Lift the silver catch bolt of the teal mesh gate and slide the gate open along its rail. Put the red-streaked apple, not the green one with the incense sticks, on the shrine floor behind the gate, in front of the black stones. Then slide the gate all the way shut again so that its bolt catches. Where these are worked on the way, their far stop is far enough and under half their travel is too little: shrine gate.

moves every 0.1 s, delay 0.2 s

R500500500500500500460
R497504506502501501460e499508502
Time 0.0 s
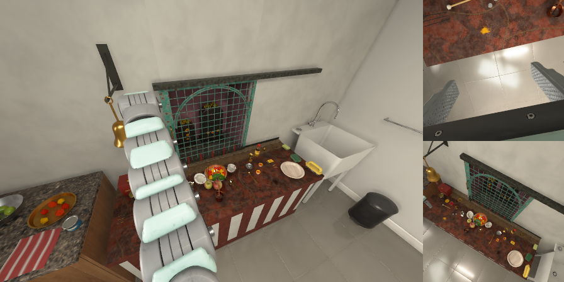C537 R441620358500600500593500537110e466551310

R492510515505502502460e496515503
R488518523508503503500
R484523529510503504500
R482530533512505504460
R480535537515506505460
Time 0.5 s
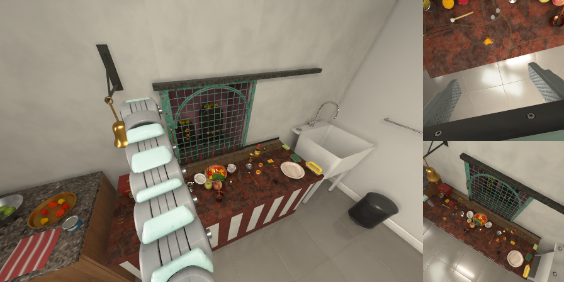C537 R437626365497600507594500534098e464556311

R481541536516507506460
R485545532517508506463
R489547525517508505500e496584486
R494549516516509505500e497583479
R501549507515509505500e498582472
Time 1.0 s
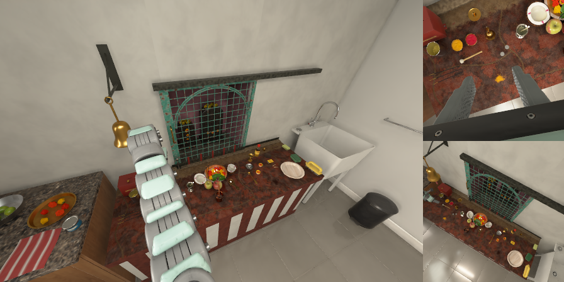C537 R428647382492594532598501522053e461581311

R506549498514509504500e496580464
R514548490512509503500
R518546482510509501500
R524543476509509500500
R527540471508509499500
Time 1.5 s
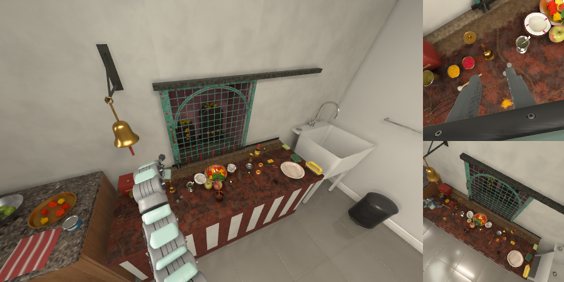C537 R431672382493584553600504506038e459620297

R529536468506508498500
R529531466505508498500
R531528464504508498500
R533528461502508497500
R529521467502507497500
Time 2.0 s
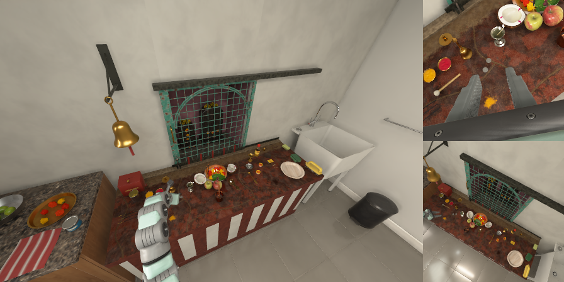C537 R448692364504578563600503491038e461652268

R516510482
R504504495
hold
R500500500
B501499500
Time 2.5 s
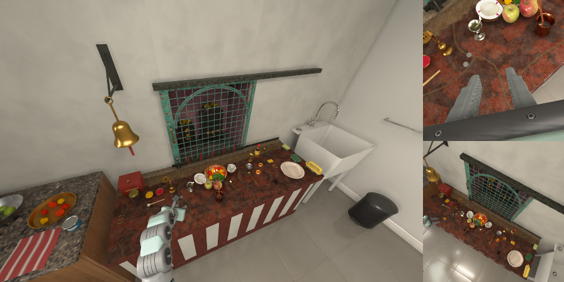C537 R455698355509576564599501485038e464659258

B503496502
B506491505
B510485508
B514480511
B518475513
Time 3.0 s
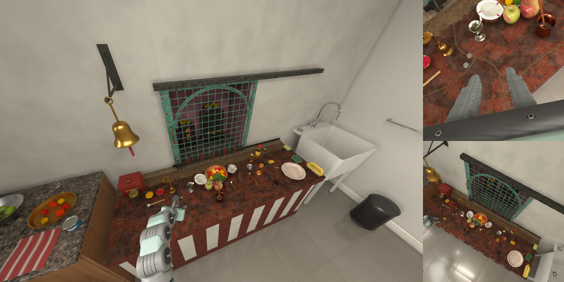C537 R455698355509577564599500485038e464659258

B521471516
B524466518
B527462520
B530458523
B533455525
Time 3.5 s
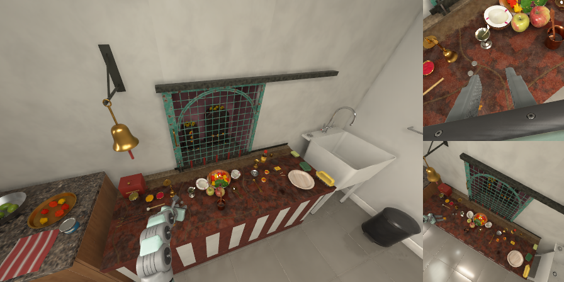C537 R455698355509576564599500485038e463659256

B535452526
B537450527
B539448529
B540446530
B541444530
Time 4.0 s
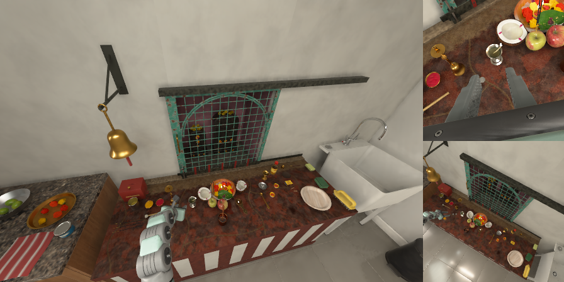C537 R455698355510576564599500485038e463659256

B542443530
B542444531
B541444531
B540445530
B540446529
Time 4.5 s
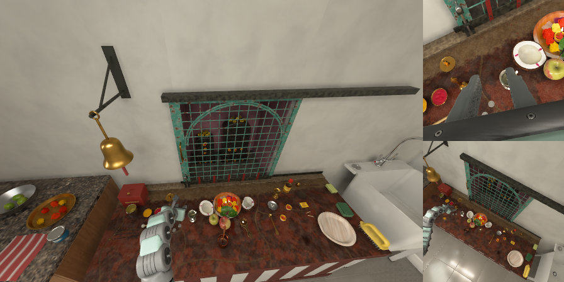C537 R455698355509576564599500485038e463659256

B539447529
B537449528
B535452526
B533455524
B530459523
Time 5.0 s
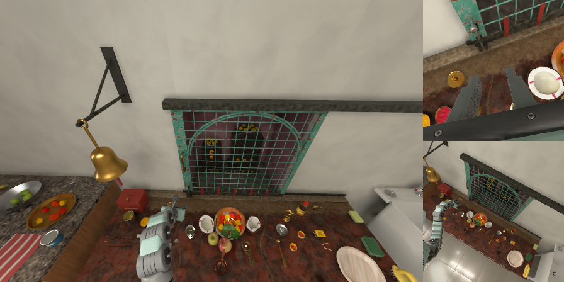C537 R455698355510576564599500485038e463659256

B527462521
B524466518
B521471515
B518476513
B514480511
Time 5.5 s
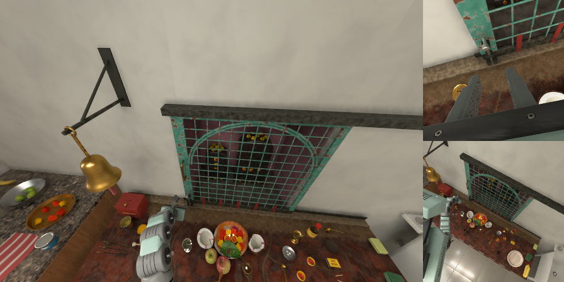C537 R455698355510576564599500485038e463659257

B510485508
B506491505
B503496502
hold
hold
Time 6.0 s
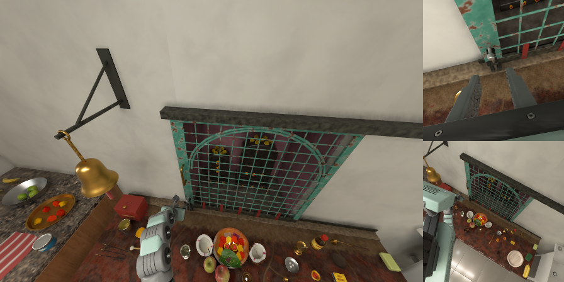C537 R455698355509577564599500485038e464659258

hold
hold
R501516514
R501532529
R502537535
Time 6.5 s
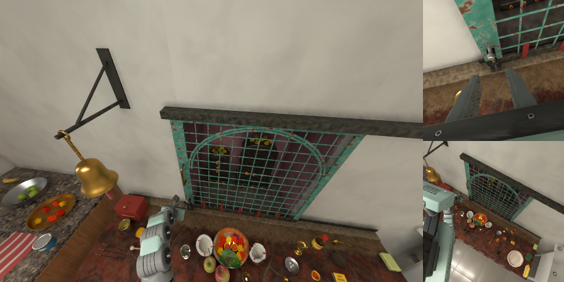C537 R455698356509576564599500485038e464659258

R501537533
R503537531
R504535530
R503530524
R502522518500498501462
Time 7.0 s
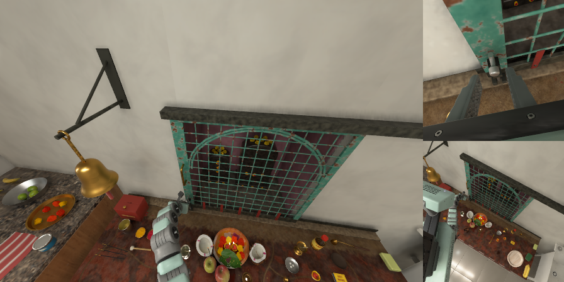C537 R456719374511577563599499484038e468660274

R502512509
hold
hold
R501502499
hold
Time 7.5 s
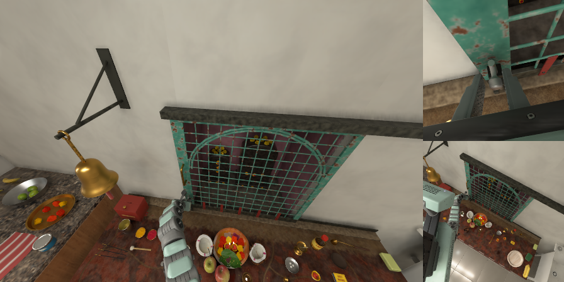C537 R457726380509576564599500486020e471658283

hold
hold
hold
hold
R499493500
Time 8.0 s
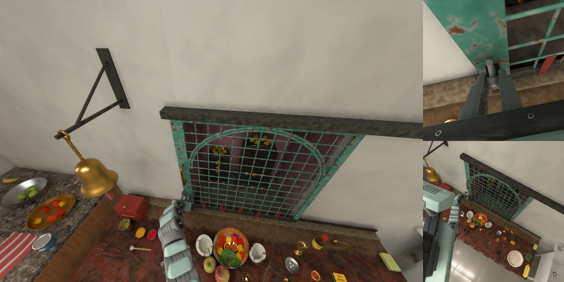C537 R457726380509576564599500486017e471658283

R499484500
R499480500
R499482500
R499489500
R501496500
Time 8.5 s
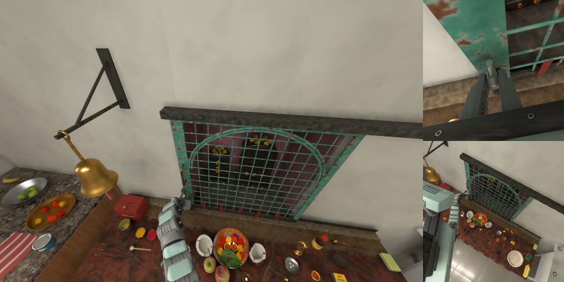C537 R458720380509577563599500486017e470657282

R506498499
R513498498
R525500496
R537502494
R548503492500501499500
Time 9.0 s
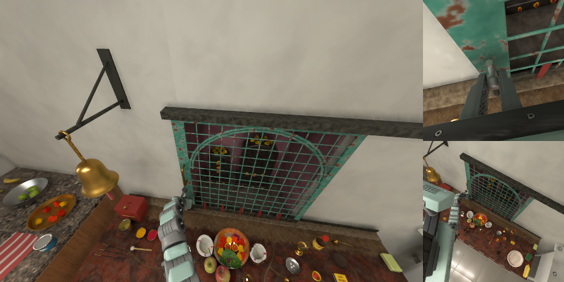C537 R459718380508577564599501486017e471657281

R554503491
R559503491
R563503490
R565502490
R565502490
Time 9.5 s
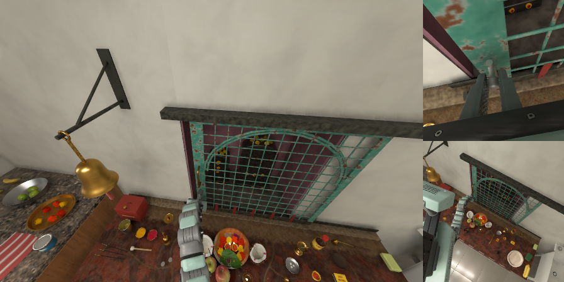C537 R483718377507577564599502487017e485664275

R564502490
R564500490
R564501490
R564502490
R565501490
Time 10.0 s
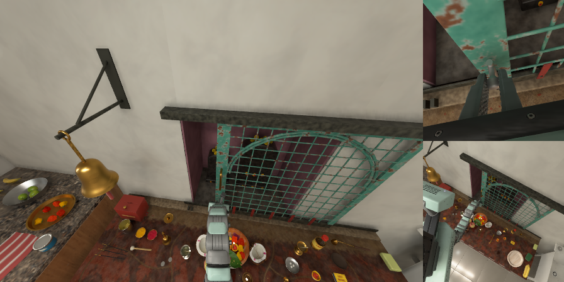C537 R513718372507577564599502487017e505668270

R565501490
R565500490
R565500490
R565499490
R564499490
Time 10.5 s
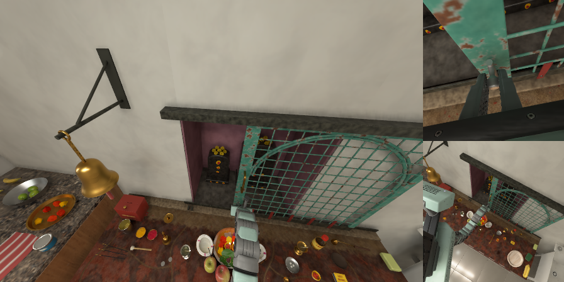C537 R544719368507576564599502487017e525669267

R564499490
R564499490
R565498490
R566498490
R562501491
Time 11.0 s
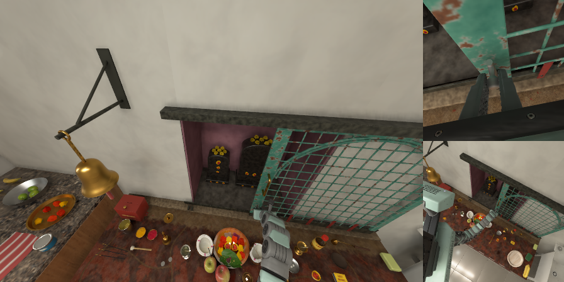C537 R574719363507576564599502487017e546666265

R557503491
R548507493
R539511494
R530511495
R521512497499501499521
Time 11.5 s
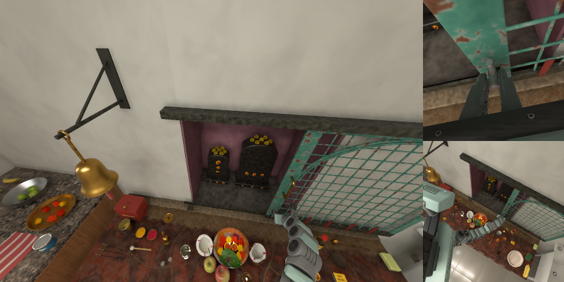C537 R603723359508576564599501486017e565660267

R512507498
hold
hold
hold
hold
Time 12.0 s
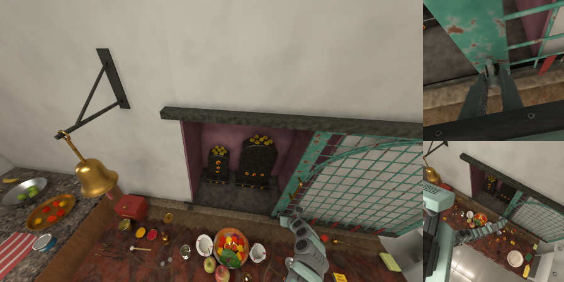C537 R608727358509576564599501486024e568659268

hold
hold
hold
hold
R498488488500500500540
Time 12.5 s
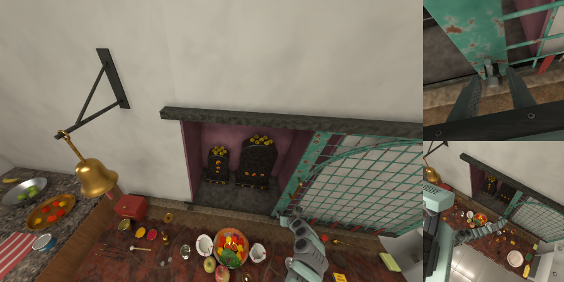C537 R608727358509576564599500485038e568658268

R494476476500499500540
R484478468499498499540
R474487467498497499540
R465498466496495500540e480515468
R461506466496494500540
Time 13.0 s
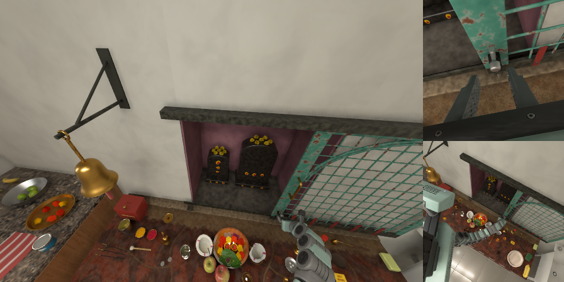C537 R602718346509578562599498487050e564664254

R459509468496494500540
R457511466495493500534
R458510467495493500500
R458511466495494500500
R458509468496494499500
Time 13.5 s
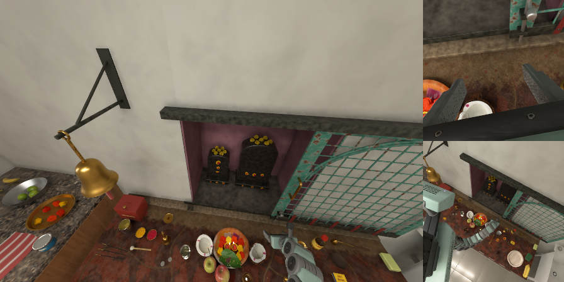C537 R582722329505582557600496497091e554670241

R458510467495493499500
R458511466495493500500
R458510468496494500500
R456510468495494500500
R455508471496494500500
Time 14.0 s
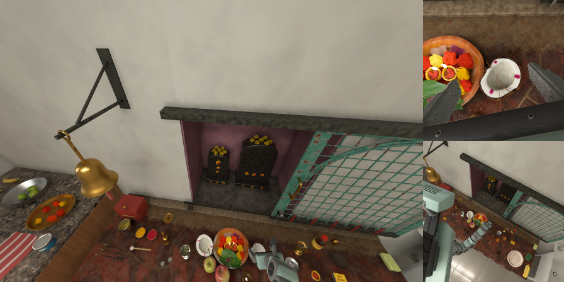C537 R560727311501586550599494508102e541674225

R454509474496495500500
R451509476497496500500
R450506481498497500500
R449506484498498500500
R448504490
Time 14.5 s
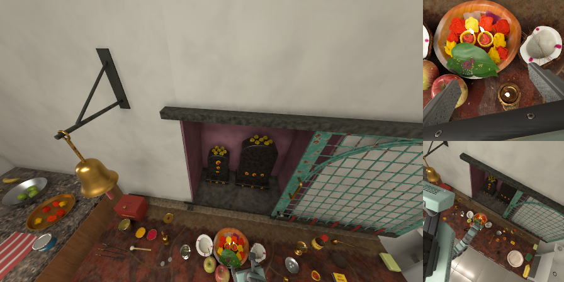C537 R533731295499590544598493517102e525676209

R450504492499499501500
R467504494
hold
R499500500
hold
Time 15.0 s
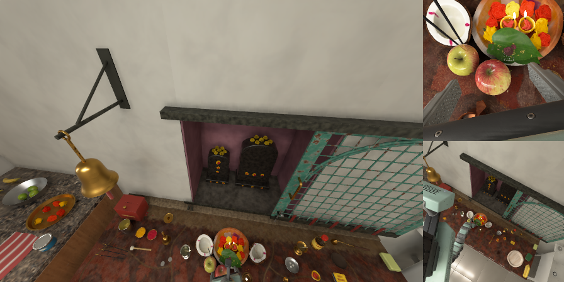C537 R513733292498590543598493518102e518677206

R500502500
R500515503
R499530505
R499536506
R499536505
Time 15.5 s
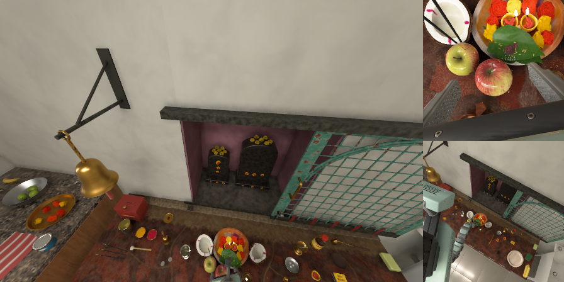C537 R513740293498590543598494519102e518679206

R499532505
R499530503
R499524503
R499520503
R499511503
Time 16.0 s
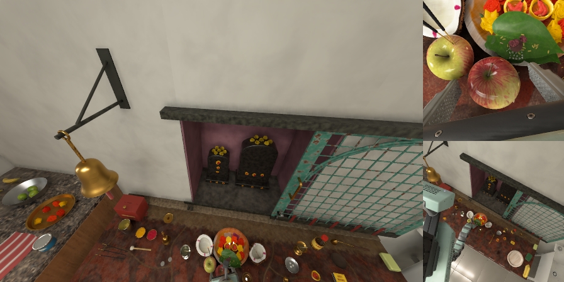C537 R513756295498591542598494519102e518683208

hold
R500501500
R500500501500500499460
R500500500500500500460
R500500500500500500460
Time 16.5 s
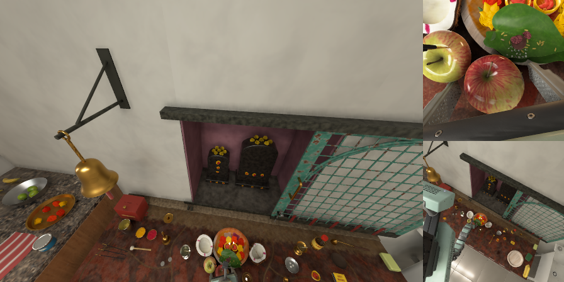C537 R513760296498590543598493519102e518685209

hold
hold
hold
hold
R500500500500500500460
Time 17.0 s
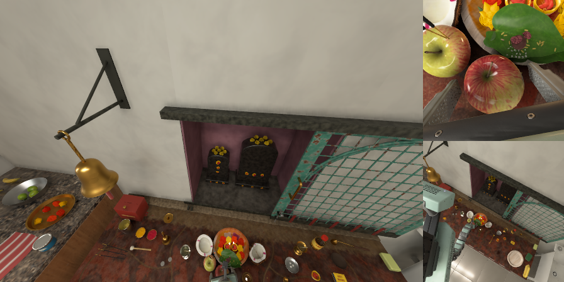C537 R513760296498590543598493519102e518685209

R500500500500500500460
R500500500500500500460
R500500500500500500490
R500500500500500500490
R500500500500500500490
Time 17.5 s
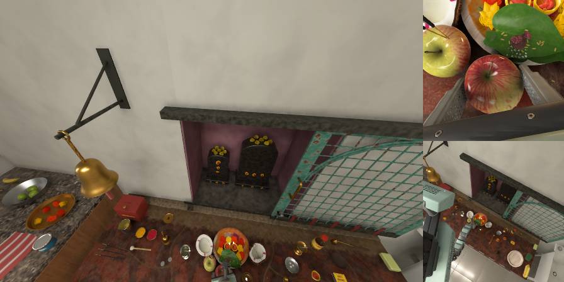C537 R513760296498590543598493519076e518685209

hold
hold
hold
hold
hold
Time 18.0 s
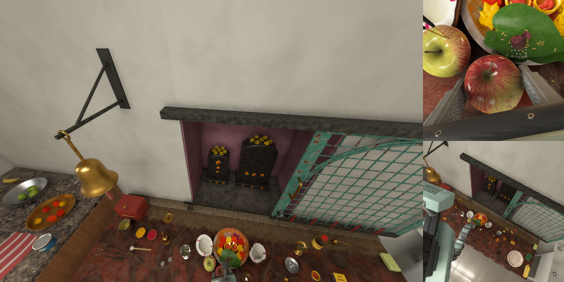C537 R513760296498590543598493519076e518685209

R500486502
R501473504
R503467505
R508466507
R521469508
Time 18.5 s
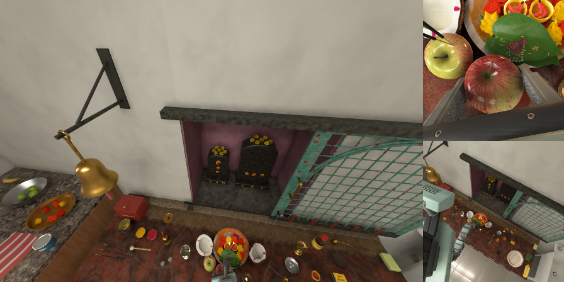C537 R513752296498590543598493519076e518683209

R534471512
R543474513
R543477512
R527487506
R510495502
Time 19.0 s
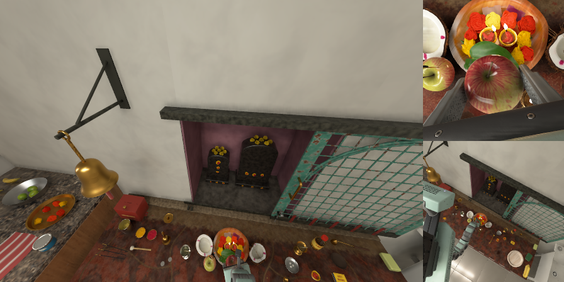C537 R528737302498590543598493519076e526678214

hold
hold
hold
B506496500
B517488500
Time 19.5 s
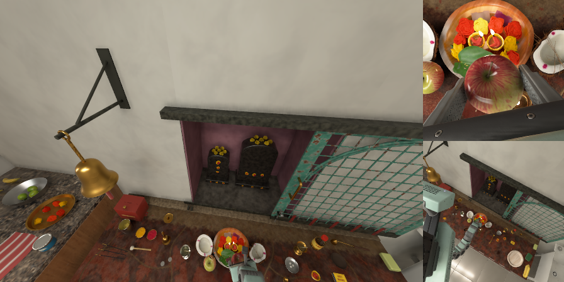C537 R533735303498590543598493519076e530676217

B528479500
B537473500
B544468500
B547466501
B546466501
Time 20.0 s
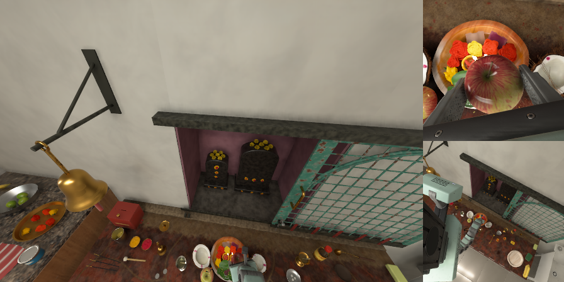C537 R533735303498590543598493519076e530676217

B542469500
R500500500 B536474500
B527481500
B516488500
hold
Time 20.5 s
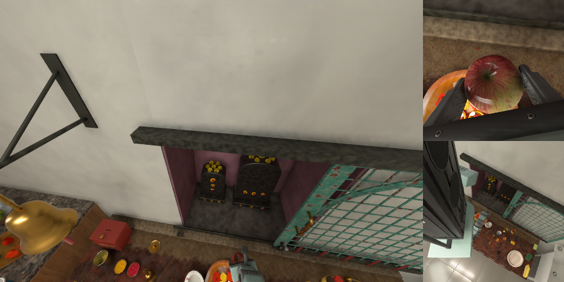C537 R533735303498590543598493519076e529677215

hold
hold
hold
hold
R506501522500505500500
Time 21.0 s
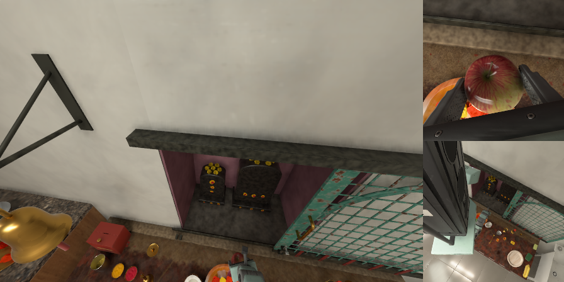C537 R533735303498590543598493519076e530676217

R512501545500509500500
R514499557501510500500
R513500554501511499500
R513501552501511499500
R514500553501511499500
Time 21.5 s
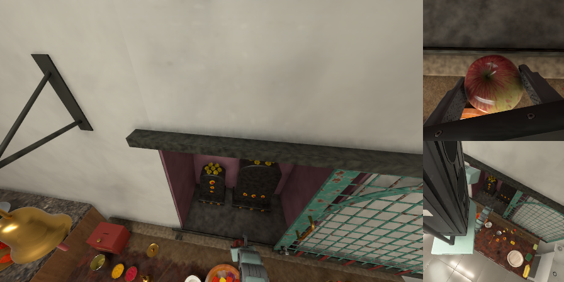C537 R538736321503590543600494507076e530677232

R514500553501511500500
R512502552501511500500
R511511545501509499500
R509522535501507499500
R506531522
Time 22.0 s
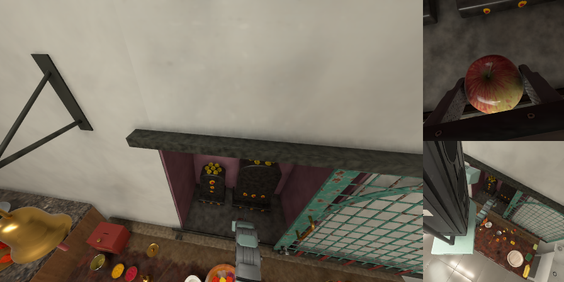C537 R544738350511590542599494487076e528672261

R503535513
R501533504
R500524501500500500522
R500513499
hold
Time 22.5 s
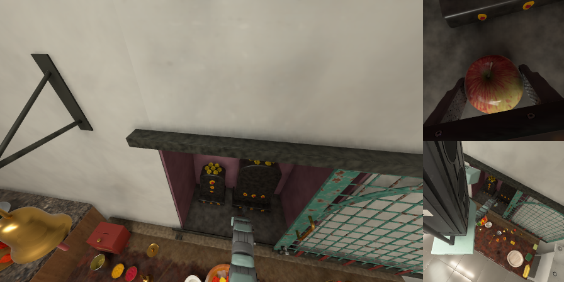C537 R547756360514590542598493482076e526670277

hold
R500501499
hold
hold
hold
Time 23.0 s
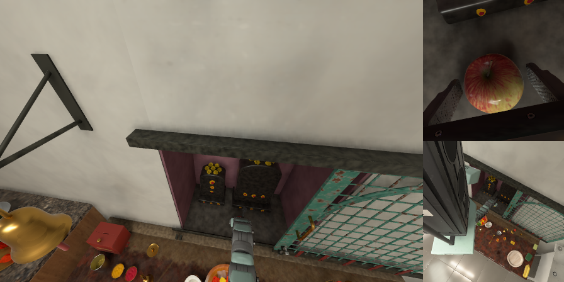C537 R546757359514590542598493482098e526670277

R498485493
R496470486
R496467478
R498467477500500500460
R501470469500500500460
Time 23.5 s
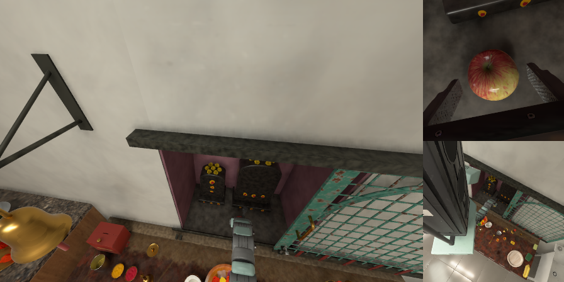C537 R545747354514590542598493482098e526672268

R506474461500500500460
R510478456e514502458
R511481453
R511483453499500501460
R513483453499500501460
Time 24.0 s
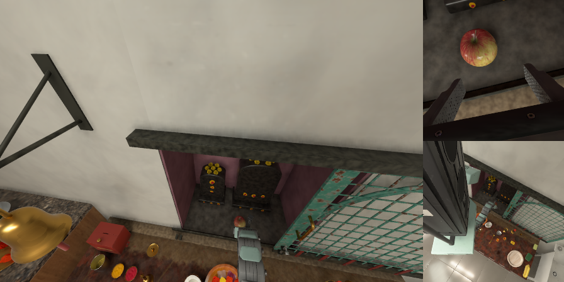C537 R548733335514589543598493482085e530674251

R516482455500500500466
R519482456501500500500
R527484461502500501500
R536485469504499501500
R544488478506499501500
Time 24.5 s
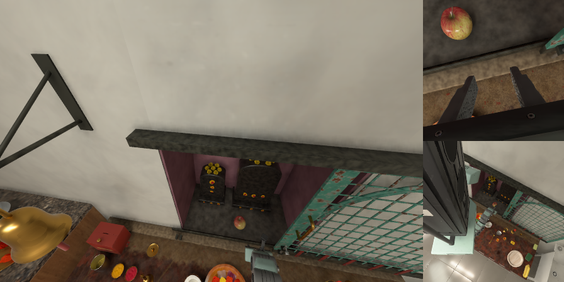C537 R556723311514588545598494482046e535673228

R548490485508499501500
R551490490509499501500
R550493492509498501500
R548498498509499500500
R543502504508499500500
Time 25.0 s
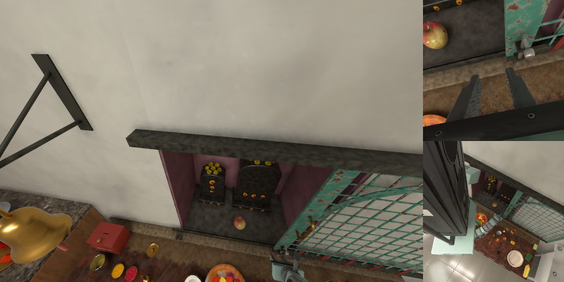C537 R580717302510582556599498484038e546671215

R526514511505500500500
R512521519
R502523520
R502519516
R499512508
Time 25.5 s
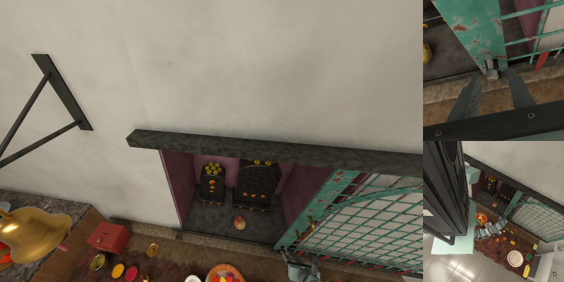C537 R596724309509576564599501486038e556673217

hold
hold
R500501500500500500462
hold
hold
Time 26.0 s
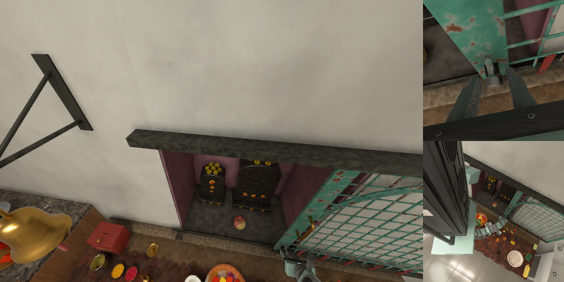C537 R596727311509576564599500485038e556674219

hold
hold
hold
hold
hold
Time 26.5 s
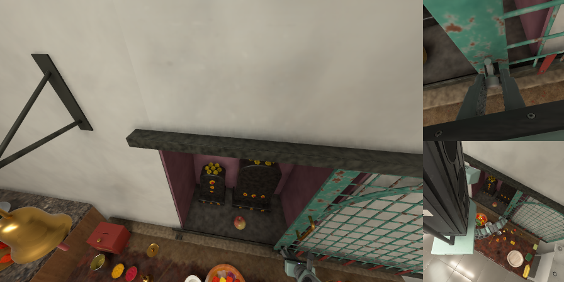C537 R596727311509576564599501485017e556674219

hold
hold
R495494501
R488488502
R476486504
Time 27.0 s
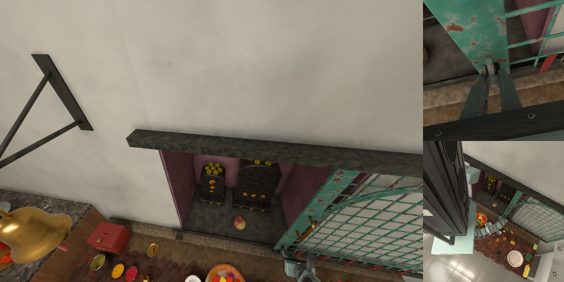C537 R596727311509577564599500485017e556674219

R464487506
R453489507
R448490508
R442495509
R438499510
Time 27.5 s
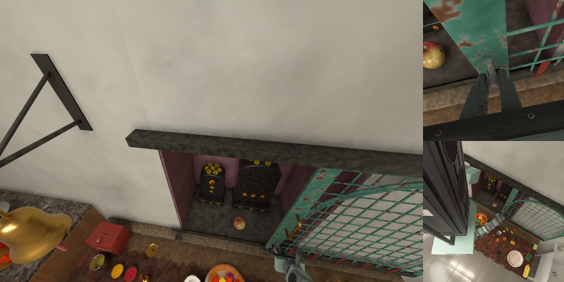C537 R582720313511577563599499484017e548674219

R436501510
R436500510
R437500510
R437500510
R437500510
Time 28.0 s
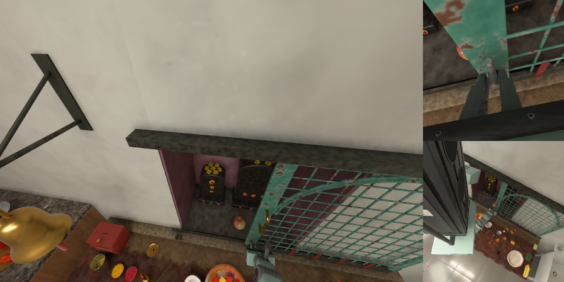C537 R552719317511577563599499484017e529676219

R436500510
R437500510
R436499510
R437499510
R436499510
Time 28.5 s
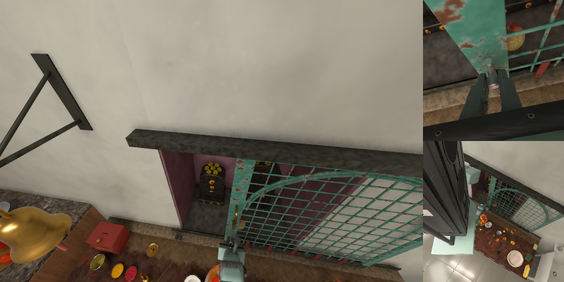C537 R521719322511577563599499484017e512678221

R436499511
R436498511
R436498511
R437498511
R436496511
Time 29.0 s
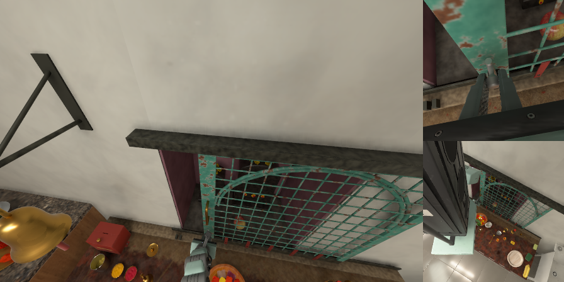C537 R491719326511577563599499484017e495677227

R437497511
R440497510
R445496509500498502500
R454497508
R462497507
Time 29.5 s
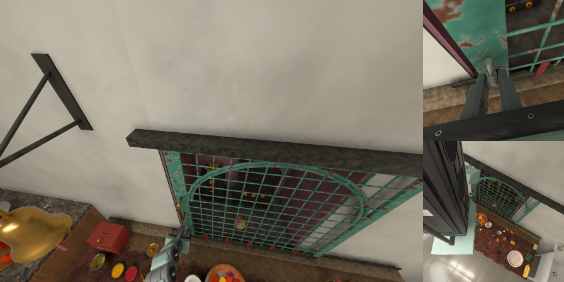C537 R458719331511576563599499484017e472673235

R471498505
R478497504
R485498503
R489498503
hold
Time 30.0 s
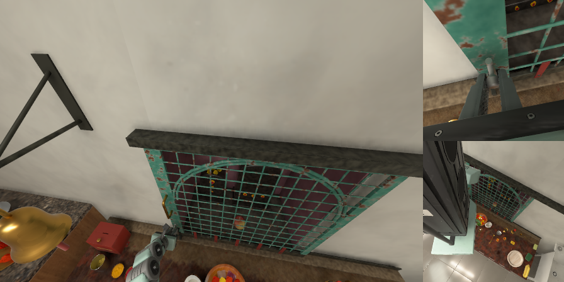C537 R446719333511577563599499485017e464671238

R494498502
hold
hold
R494506502
R494514502
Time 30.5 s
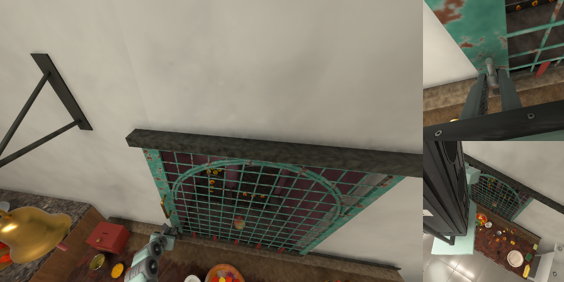C537 R445719333511577563599499485017e463671238

R495517502
R496514502500499501521
R496508501
hold
hold
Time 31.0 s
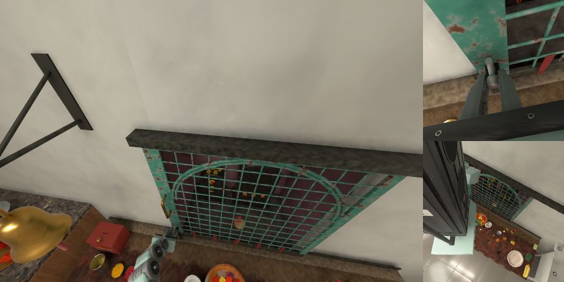C537 R445727333511577563599499485017e464673238

hold
hold
hold
hold
R498488488500500500540
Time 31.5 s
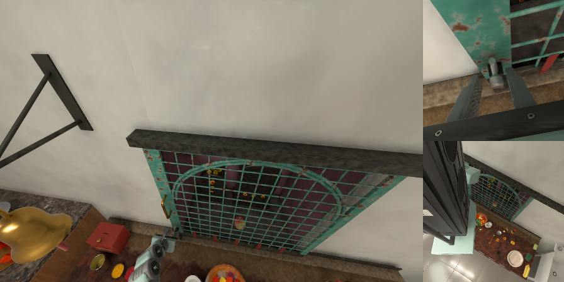C537 R444727333509577564599500485038e465673238

R496476475500500500540
R493472464500500500540
R494473459500500500540
R493473455500501500540
R494476458500501499536
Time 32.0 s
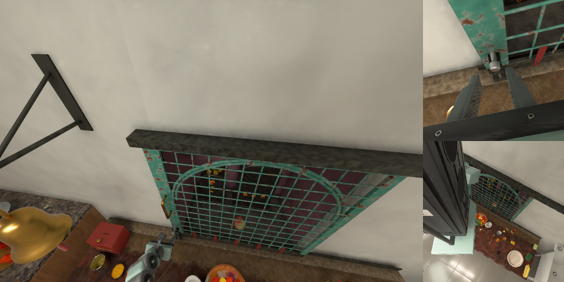C537 R443717321508577564599501486039e464672230

R495486474
R499496490
hold
R500500500
hold
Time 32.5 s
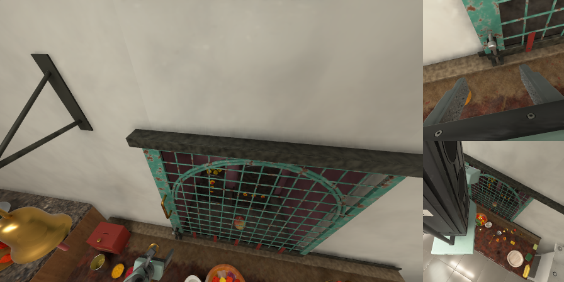C537 R441709307509577564599500486080e463669217

hold
hold
hold
hold
hold
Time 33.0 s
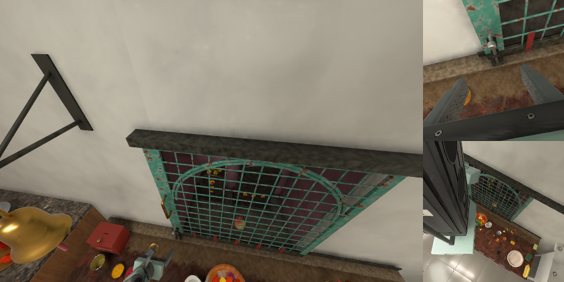C537 R441709307509577564599500485080e463669217

hold
hold
hold
hold
hold
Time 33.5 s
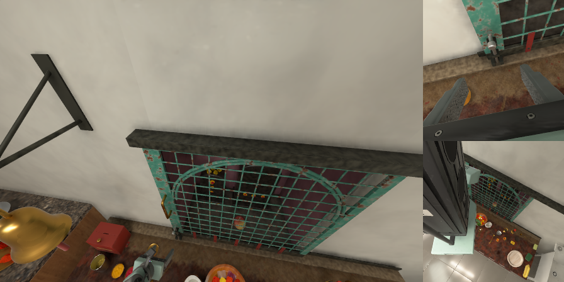C537 R441709307509577564599500485080e463669217

hold
hold
hold
hold
hold
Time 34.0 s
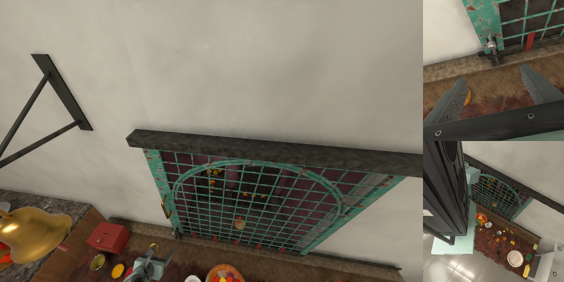C537 R441709307509577564599500485080e463669217

done
